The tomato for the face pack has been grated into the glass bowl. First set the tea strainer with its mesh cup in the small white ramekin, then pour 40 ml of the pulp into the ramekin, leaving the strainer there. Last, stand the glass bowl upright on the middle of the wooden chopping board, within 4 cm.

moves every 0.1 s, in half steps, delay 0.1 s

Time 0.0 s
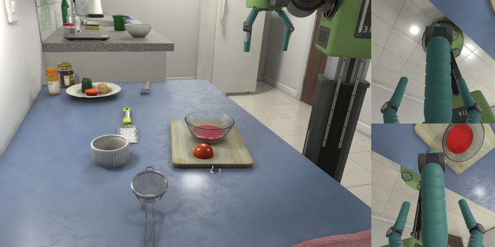C523 R545525431500600500402500518102e519463495 L609505391500600500402500518102e677461395

hold
R494508500500506500500
R482520499500514498497
R464538500500532498500
R446556499498548496500
R432572501498566496497
R424580500496578496495
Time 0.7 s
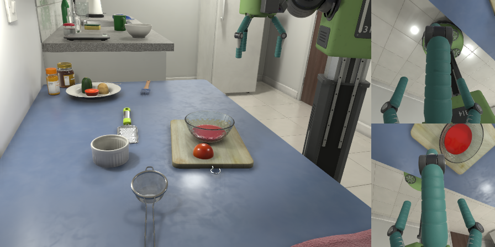C523 R540532431501600500406501535097e518465498 L609505391500600500402500518102e677461395

R422582498496586496500
R422580492494590496500
R425574484494592496500
R427570477492592498496
R429564467492590498500
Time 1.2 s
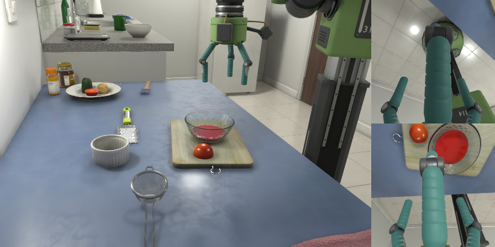C523 R525547429504600495443506582091e517468497 L609505391500600500402500518102e677461395

R432558455492590500500
R436550445492592500500
R441544435492592502496
R449534432492588502500
R457526430494580502500
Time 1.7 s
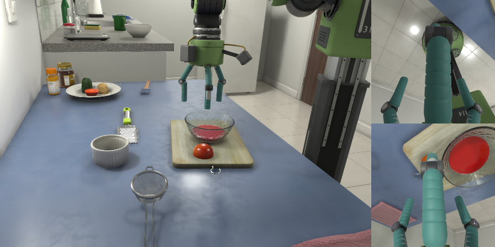C523 R512558419499599489502511599086e513480491 L609505391500600500402500518102e677461395

R461518432494574502500
R461516430494576504500
R460514424494582504500
R460514412494586506500
R463512402494588506500
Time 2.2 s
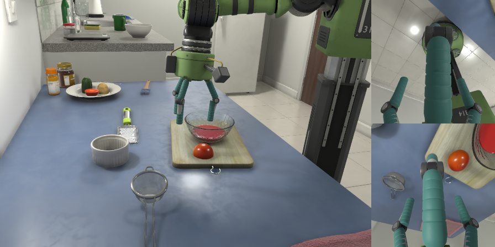C523 R503562406492599487553515584086e513514480 L609505391500600500402500518102e677461395

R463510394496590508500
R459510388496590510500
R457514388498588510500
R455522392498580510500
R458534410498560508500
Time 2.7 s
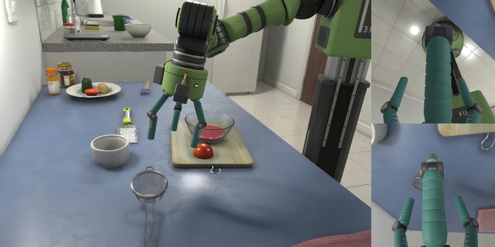C523 R495566385482598493591519538086e523525452 L609505391500600500402500518102e677461395

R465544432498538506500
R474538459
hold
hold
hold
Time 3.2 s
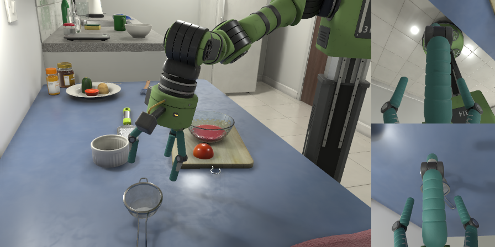C523 R490573374478598498596522516086e529523440 L609505391500600500402500518102e677461395

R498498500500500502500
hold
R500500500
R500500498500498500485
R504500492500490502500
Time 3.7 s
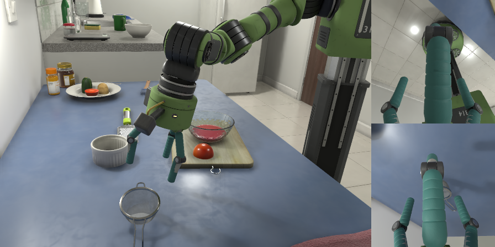C523 R489572374477597498596523516086e529523440 L609505391500600500402500518102e677461395

R509500484502478502460
R513500475504462504468
R515504469506448506477
R514510463506434510500
R510526462504434510500
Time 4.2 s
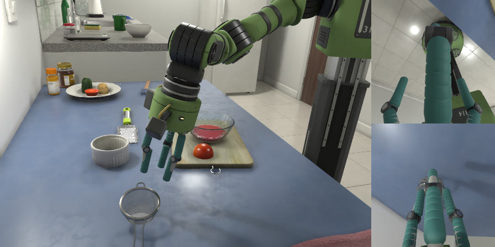C523 R491573370476597495590524537029e530523438 L609505391500600500402500518102e677461395

R502550466502448508500
R493566476502470504500
R487564483500486502500
R488546489500496500487
R492526496
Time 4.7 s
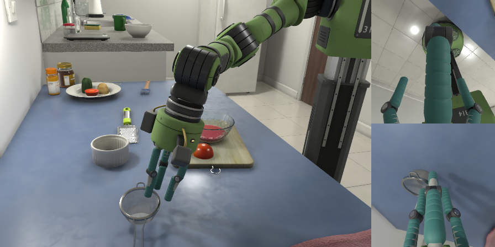C523 R491583365474596489575527560029e534524434 L609505391500600500402500518102e677461395

hold
hold
R500500500500500500490
hold
hold
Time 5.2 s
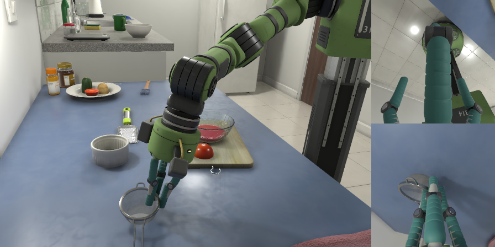C523 R490585364475596489575527560007e535524433 L609505391500600500402500518102e677461395

hold
R500500500500500502497
hold
hold
hold
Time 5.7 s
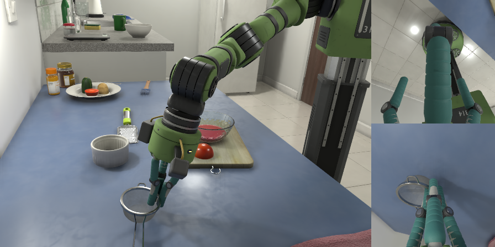C523 R490585364474596489575527560006e535525434 L609505391500600500402500518102e677461395

R499492512500488498500
R501486526502474496500e466506544
R500482542506452496500e453508564
R500484550510434496500e451502570
R497488554512420497500
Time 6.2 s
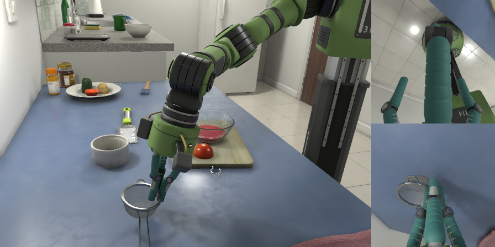C523 R490583368477596487565525572006e529526442 L609505391500600500402500518102e677461395

R493492554514414497500
R492494552516410499500
R490496550516410501500
R488498547516408503500
R488500545514410503500
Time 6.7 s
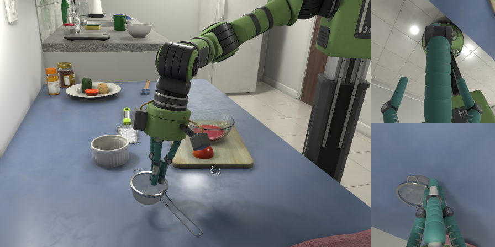C523 R489581378486598486513516598006e522524452 L609505391500600500402500518102e677461395

R490506540512418505500
R492510534510430504500
R495514526508450504500
R499516522506468502500
R501512514
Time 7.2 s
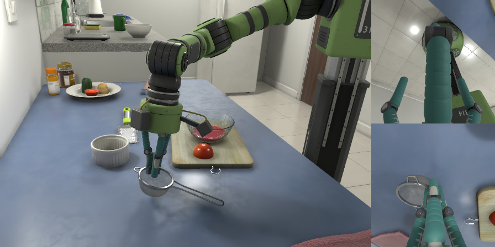C523 R487583386490599487464509593006e520523458 L609505391500600500402500518102e677461395

hold
R502504504500498500500
hold
R500500500
hold
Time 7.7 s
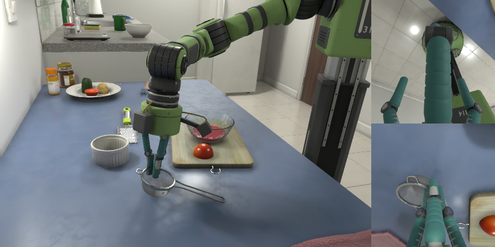C523 R487584387490599487460508591006e519524459 L609505391500600500402500518102e677461395

R500498500500500500520
R500500500
hold
hold
R500488502
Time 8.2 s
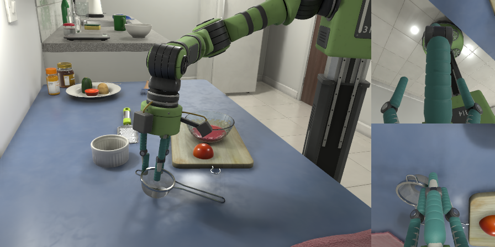C523 R487584387490599487460508591026e519523459 L609505391500600500402500518102e677461395

R504464504
R516440501500508502503
R536426494500520504500
R561438479502540508514
R582464466505560514500
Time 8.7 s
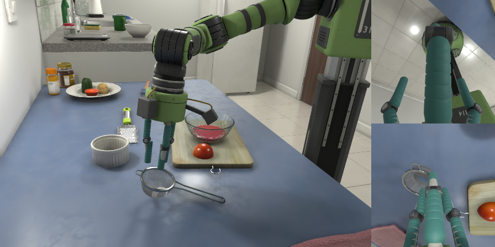C523 R492574386487598488468507594039e518521460 L609505391500600500402500518102e677461395

R590490454507570516512
R590502452507570516500e542522420
R576506458507560512500
R560504469506546508500
R541504480504530506500
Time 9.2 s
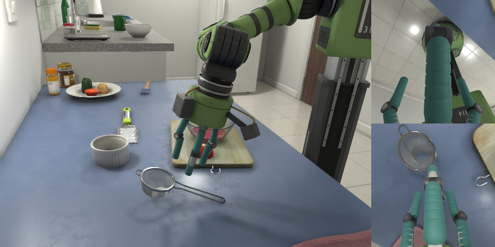C523 R508573378476597502510501599051e525525447 L609505391500600500402500518102e677461395

R523502489
R510502494
hold
hold
hold
R500516500
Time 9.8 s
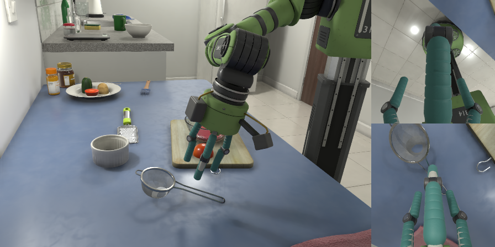C523 R511574377474597504517500599051e527526444 L609505391500600500402500518102e677461395

R498534500500498498500
R498556500
R498564500
R500560500
R500544500
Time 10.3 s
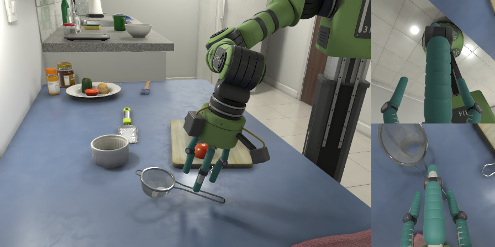C523 R511583377475597504516500599051e529529444 L609505391500600500402500518102e677461395

R500526500
hold
R500504500
R500500500500500500485
hold
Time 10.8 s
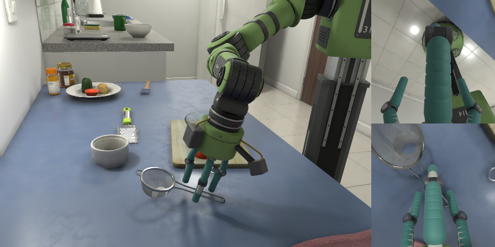C523 R511586377475597504516500599051e530530444 L609505391500600500402500518102e677461395

hold
hold
R500500500500500500463
hold
hold
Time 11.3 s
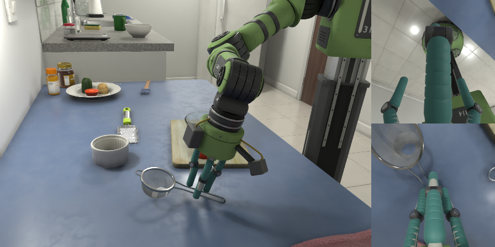C523 R511586377475597504516500599027e530530444 L609505391500600500402500518102e677461395

hold
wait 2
R498476504
R494450508
R487410513500496496500
R481386523498494492500
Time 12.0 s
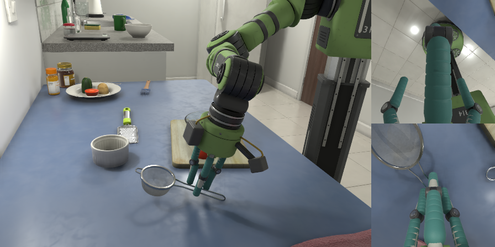C523 R510582377475597504516500599027e528528445 L609505391500600500402500518102e677461395

R468378541499488488500
R453386558499486484500
R434412579499482482500e447446574
R422440594499482480500
R413466604501482480500
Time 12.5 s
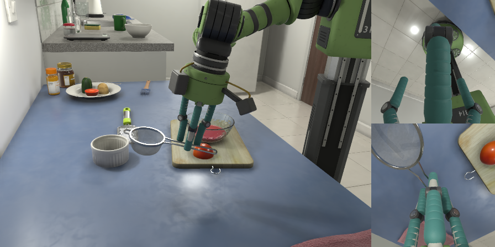C523 R502561387484599501507500600027e518518457 L609505391500600500402500518102e677461395

R411480608501482480500
R409488610501482482500
R413490606501484484500
R428492589501488488500
R445494565500492492500
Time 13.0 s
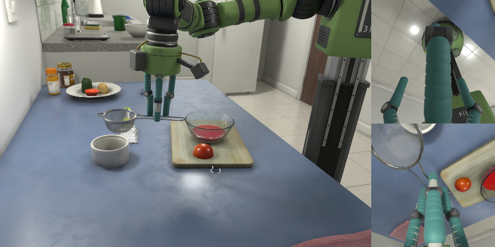C523 R484557408497600500495500600027e512510473 L609505391500600500402500518102e677461395

R468496539
hold
hold
R498500502
hold
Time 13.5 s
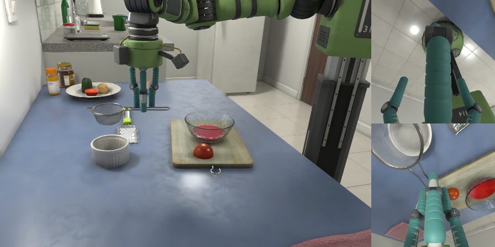C523 R479556415499600500492500600027e512508476 L609505391500600500402500518102e677461395

hold
R500518500
R500540500498500500500
R500572502496500500500
R498592502
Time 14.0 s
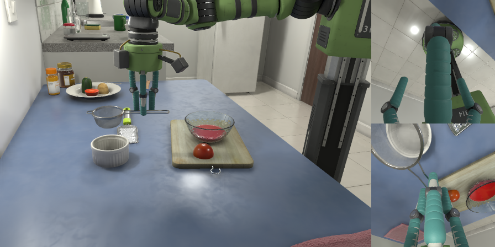C523 R479561415499600499492501600027e512509477 L609505391500600500402500518102e677461395

R498594502496500502500
R500582502
R500560500
R500540500
R500522500
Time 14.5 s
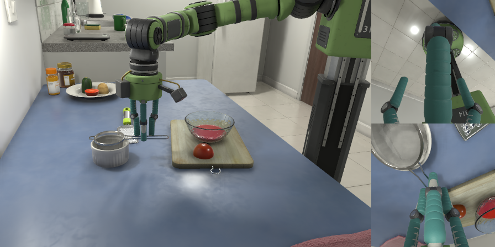C523 R479576415499600498492502600027e513513478 L609505391500600500402500518102e677461395

hold
hold
hold
hold
R500500500500500498515
hold
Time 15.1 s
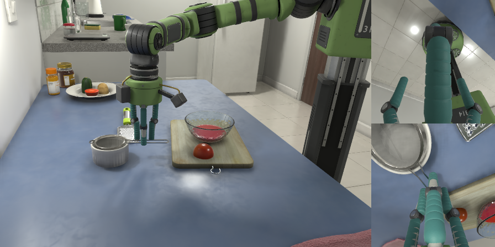C523 R479578415499600497492502600027e513514478 L609505391500600500402500518102e677461395

hold
hold
hold
hold
R506480508
R513458519
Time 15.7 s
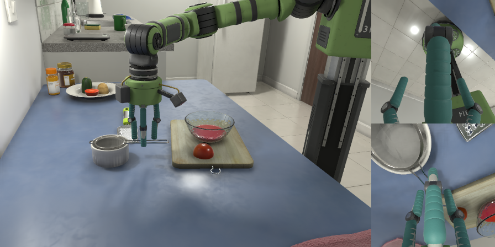C523 R479577415500600497492502600042e513514478 L609505391500600500402500518102e677461395

R524432539494496502500
R538418554490492500500e488342582
R555426573486488497500e506294586
R566444585482486495500e527292575
R573468600478486493500e546320582
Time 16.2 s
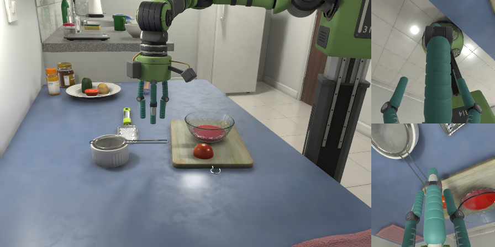C523 R486564425499600491486509599042e512485492 L609505391500600500402500518102e677461395

R577484610474484493500
R581494616472482491500
R582498620472482491500
R583502618472482491500
R585506614474482491500
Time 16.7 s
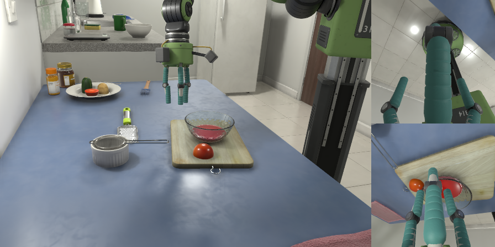C523 R501562448506596474475527593042e524464511 L609505391500600500402500518102e677461395

R578518594478484493500
R565532567484488493500
R544534538
hold
hold
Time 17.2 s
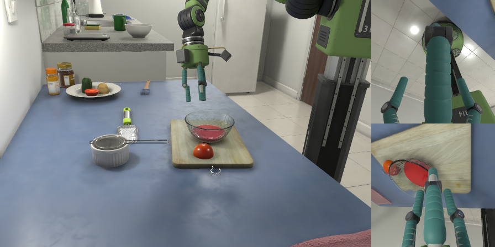C523 R513567461512593464469538587042e532464524 L609505391500600500402500518102e677461395

hold
hold
hold
R502520494
R505538486
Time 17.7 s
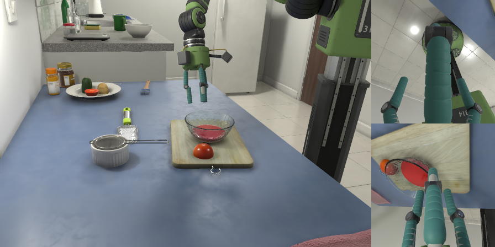C523 R514567461512593465469538587042e531465524 L609505391500600500402500518102e677461395

R507552480
R505554480
R505546482
R505534486
R502520492
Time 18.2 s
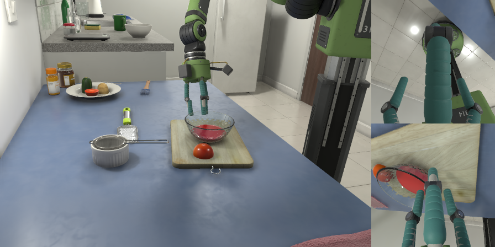C523 R515577457512593465469538587042e525469518 L609505391500600500402500518102e677461395

hold
hold
R500500500500500500478
hold
hold
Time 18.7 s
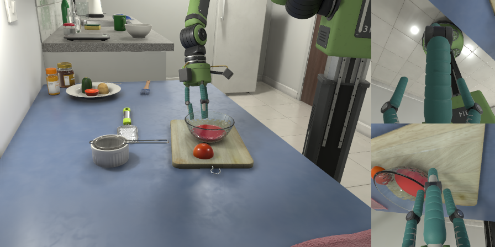C523 R515578457512593465469537587023e524470517 L609505391500600500402500518102e677461395

hold
R500500500500500500480
hold
hold
hold
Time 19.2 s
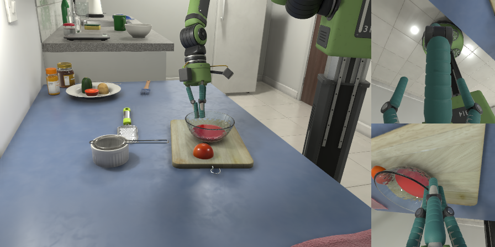C523 R515578457513593464469538587008e524470517 L609505391500600500402500518102e677461395

hold
hold
R490480498
R476456495
R453424488502502504500
R433402483504508508500
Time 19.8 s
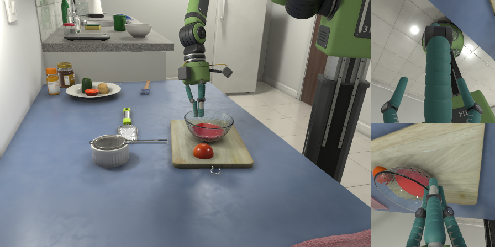C523 R513575457512593465469537588008e526468518 L609505391500600500402500518102e677461395

R411402476507516516500
R395414473513524525500
R387438471517528531500
R387458469519532531500
R391472469519532531500
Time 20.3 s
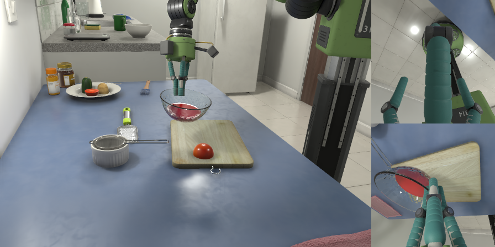C523 R494558452495596473476525594008e527459511 L609505391500600500402500518102e677461395

R395480467521532531500
R398482465523532529500e475488401
R396484463525532529500e473502399
R390486461525532527500e467522400
R384490459525530527500e462544406
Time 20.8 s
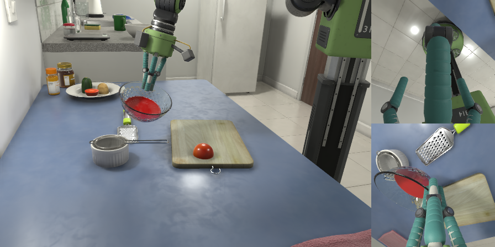C523 R473554445472596493495506600007e521457492 L609505391500600500402500518102e677461395

R392498463521526523500e462558416
R407506470517520517500e469560430
R439506481510512510500e480544455
Re489526477
hold
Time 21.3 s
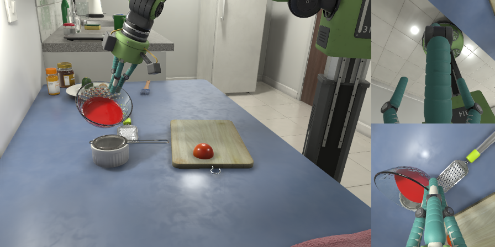C523 R455555439461591511511493599007e516467479 L608505390500600500402500518102e677461395

R498498502500500502500
hold
R500500500
hold
hold
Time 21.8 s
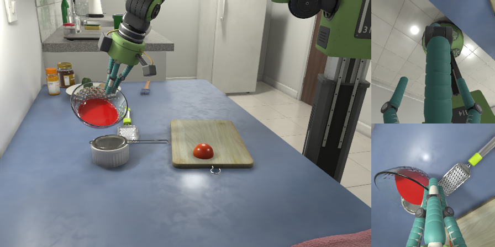C523 R454555439460591511511492599007e516468479 L609505391500600500402500518102e677461395

hold
R502496500
hold
R502496498500502502500
R504496494506502504500
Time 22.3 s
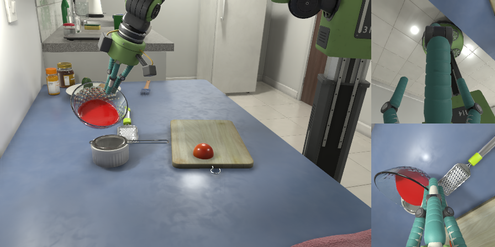C523 R454555439460591511511492599007e516467479 L609505391500600500402500518102e677461395

R507496488514504507500
R511494482521504513500
R511492478527502517500
R513490477529500521500
R515490479527498519500
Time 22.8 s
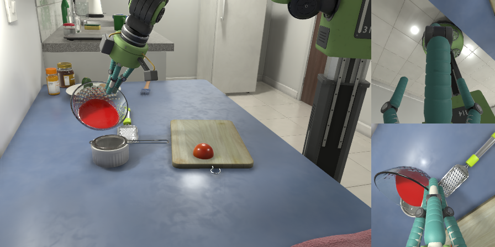C523 R456554436454586523514481597007e517466468 L609505391500600500402500518102e677461395

R513492483519498515500
R509494488514500509500
R504496494508500506500
R502496496506500504500
R504498496506500504500
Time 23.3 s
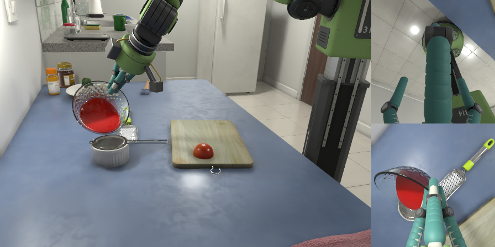C523 R457553433447578533516471594007e520466460 L609505391500600500402500518102e677461395

R504496496506500504500
R504496494506500506500
hold
R504496496506500504500
R504496496506500504500
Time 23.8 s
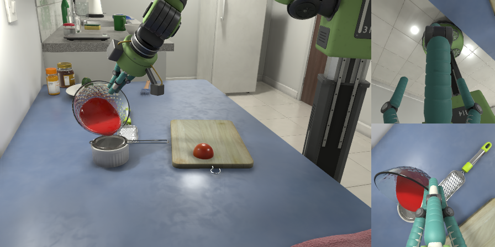C523 R458553432445575536516467593007e521466457 L609505391500600500402500518102e677461395

R504496496506500504500
R502496494504500504500
R502496496504500504500
R502496496504500504500
R504496496504500504500
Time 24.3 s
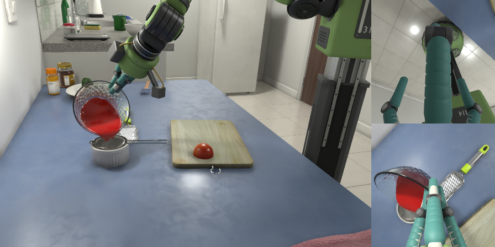C523 R459552432443572539517464592007e522466454 L609505391500600500402500518102e677461395

R504496496504500504500
R504496496504500504500
R502496496504500504500
R502496496504500504500
R502496496504500504500
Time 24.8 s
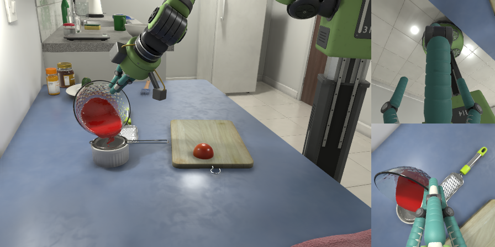C523 R459552431441570541518462591007e523467452 L609505391500600500402500518102e677461395

R502496496504500504500
R502496496504500504500
R502496496504500502500
R504496496504500502500e498506494
R504496496504500502500e496508500
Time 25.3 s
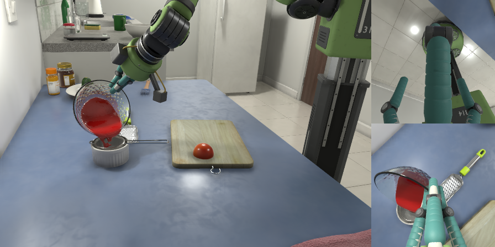C523 R460552430440567543519460589007e523467450 L609505391500600500402500518102e677461395

R504496496504500504500e494510502
R502496498504500504500e498506498
R502496498
R502496498504500502500
R502496496
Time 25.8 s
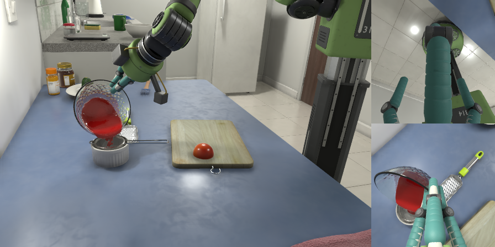C523 R460551430439565545520458588007e523468449 L609505391500600500402500518102e677461395

R504496496504500504500
hold
R502498496504500504500
R502498498
R502496496502500502500
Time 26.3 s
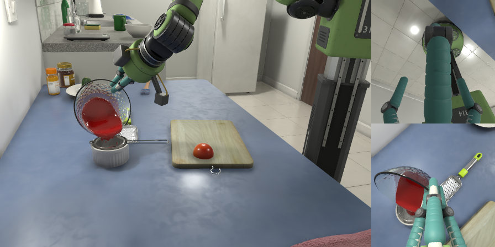C523 R460551429438563547521456587007e524469447 L609505391500600500402500518102e677461395

R502496498502500502500
R502496498502500502500
R502498498502500502500e496506502
R502498496502500502500e494508506
R502498498502500502500e492510508
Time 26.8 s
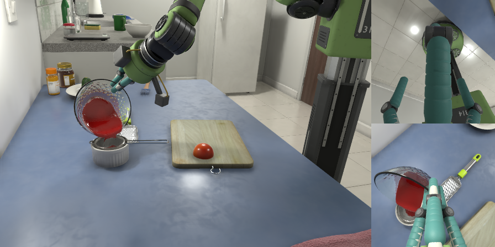C523 R461550428437561548521454586007e523470447 L609505391500600500402500518102e677461395

R502498498502500502500e496506504
hold
R502496498502500502500
hold
hold
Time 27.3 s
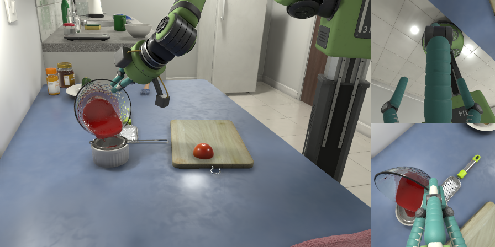C523 R461550428437560549521453586007e523471447 L609505391500600500402500518102e677461395

hold
hold
hold
hold
hold
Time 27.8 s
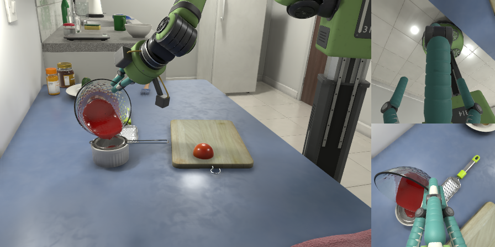C523 R461550428437560549521453586007e523471447 L609505391500600500402500518102e677461395

R500500502498500502500
R496502508490500496500
R491506516482500491500
R485510525473500483500
R481514531467500478500
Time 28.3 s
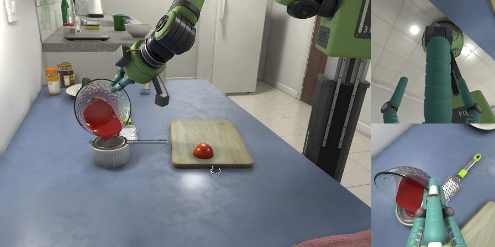C523 R460551429438564545520457588007e521469453 L609505390500600500402500518102e677461395

R478516533461500474500
R481516531457500472500
R483514529457500472500
R483512527457500472500
R485512523457500472500
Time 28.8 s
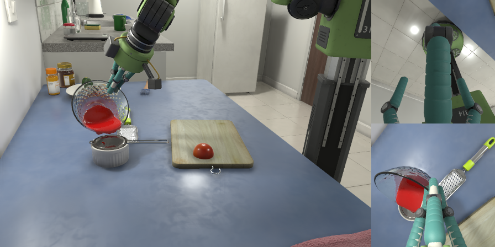C523 R456554436452584525514479597007e515471475 L609505391500600500402500518102e677461395

R485512521457500472500
R487514517457500472500
R487512515457500474500
R491514512455500474500
R492514510457500472500
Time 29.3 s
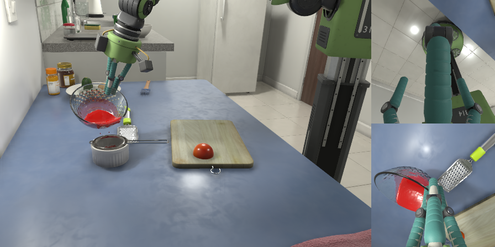C523 R453557440471596499512505599007e513476490 L609505391500600500402500518102e677461395

R494516508459500472500
R494514506461500474500
R496516504467500478500
R498512502473502485500
R500508500482500491500
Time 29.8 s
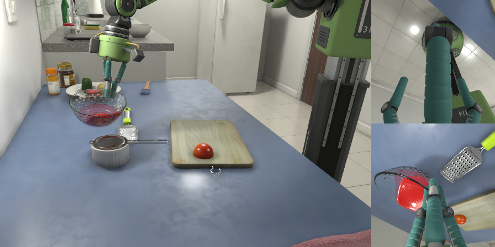C523 R452560442488596473515529595007e513483495 L609505391500600500402500518102e677461395

R500502498490500496500
hold
hold
hold
R500498500498500500500
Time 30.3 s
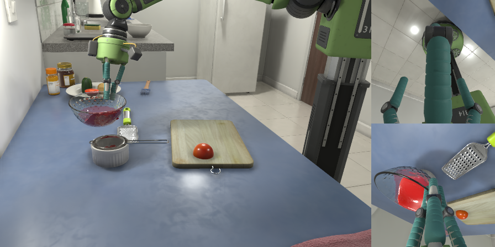C523 R452561442491594468516533593007e513484495 L609505391500600500402500518102e677461395

hold
hold
hold
hold
R524496505498496500500
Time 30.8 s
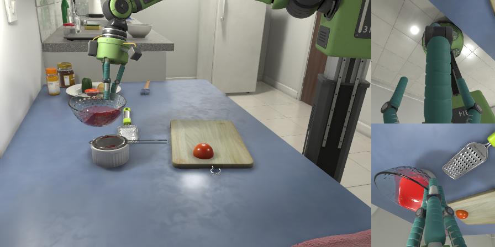C523 R452561442492594467516534593007e513484495 L609505391500600500402500518102e677461395

R550494510498490500500
R587490520496480498500
R615488527496472496500
R633490530494464496500
R641494531494458494500
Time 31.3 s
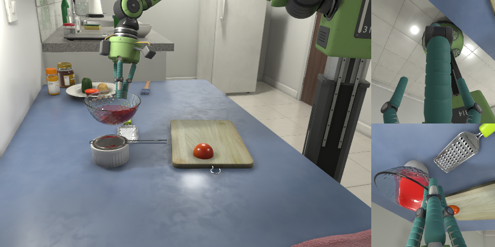C523 R465560444496594465506535593007e517473503 L609505391500600500402500518102e677461395

R643498529494454494500
R645502529496454494500
R643510527496456494500e534466540
R641524525498460494500e527474529
R629546522498470494500
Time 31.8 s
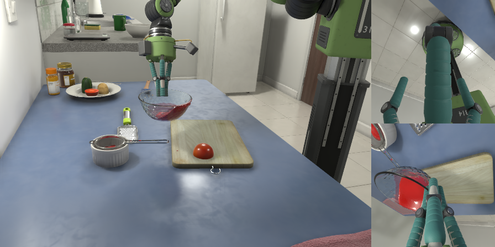C523 R493560450509593464480538590007e525464513 L609505391500600500402500518102e677461395

R613568519498480496500
R585578514
R562574511
R538558506
R524540503
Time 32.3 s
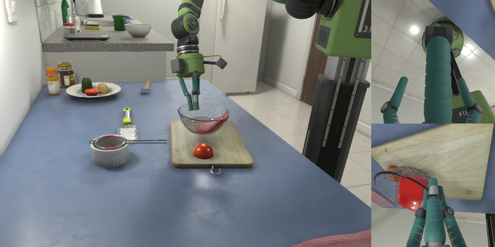C523 R512574454515592464470538587007e523467512 L609505391500600500402500518102e677461395

R512522503
hold
hold
hold
hold
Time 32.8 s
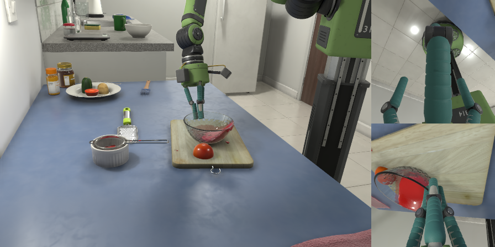C523 R514578454515592465470538587007e522468511 L609505391500600500402500518102e677461395

R500500498500500500528
hold
hold
hold
R500498500
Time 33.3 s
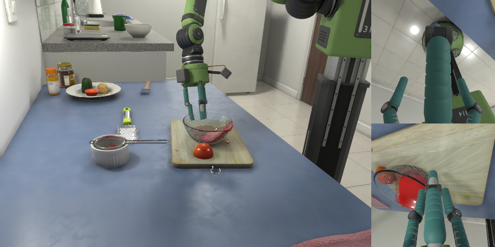C523 R514578454515592465470538587035e522468511 L609505391500600500402500518102e677461395

R498486506
R495468512
R491440520
R489414526500500500540
R489396524500500500540
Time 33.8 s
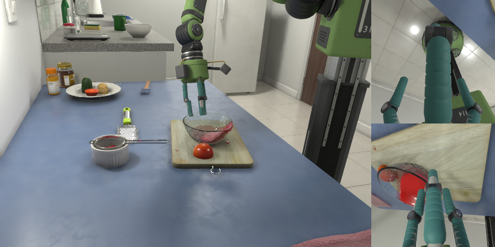C523 R513572456515592465470538587036e526464515 L609505391500600500402500518102e677461395

R493390520500500498540
R496402510500500498540
R500424504500500498528
R500452502
hold
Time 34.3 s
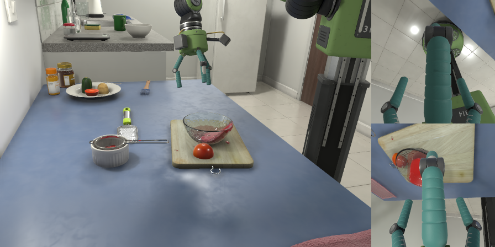C523 R512553459515592465471538588102e536456522 L609505391500600500402500518102e677461395

hold
hold
hold
hold
hold
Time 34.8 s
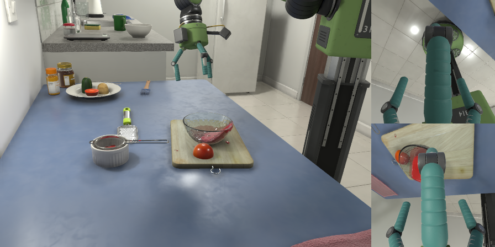C523 R512551459516592465471538588102e537455523 L609505391500600500402500518102e677461395

hold
hold
hold
hold
hold
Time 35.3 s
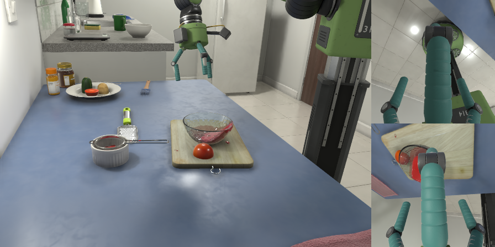C523 R512551459516592465471538588102e537455523 L609505391500600500402500518102e677461395

hold
hold
hold
hold
hold
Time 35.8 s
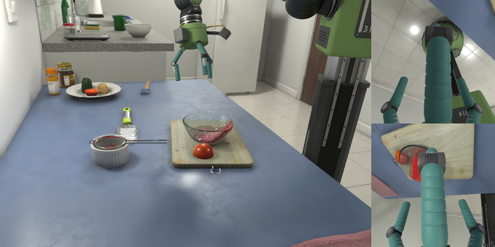C523 R512551459516592465471538588102e537455523 L609505391500600500402500518102e677461395

hold
hold
hold
hold
hold
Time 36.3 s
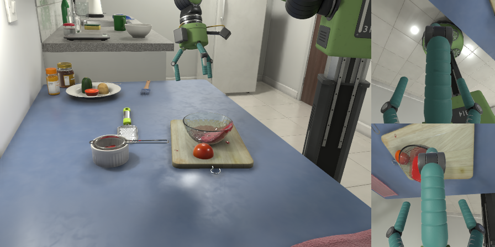C523 R512551459516592465471538588102e537455523 L609505391500600500402500518102e677461395

done
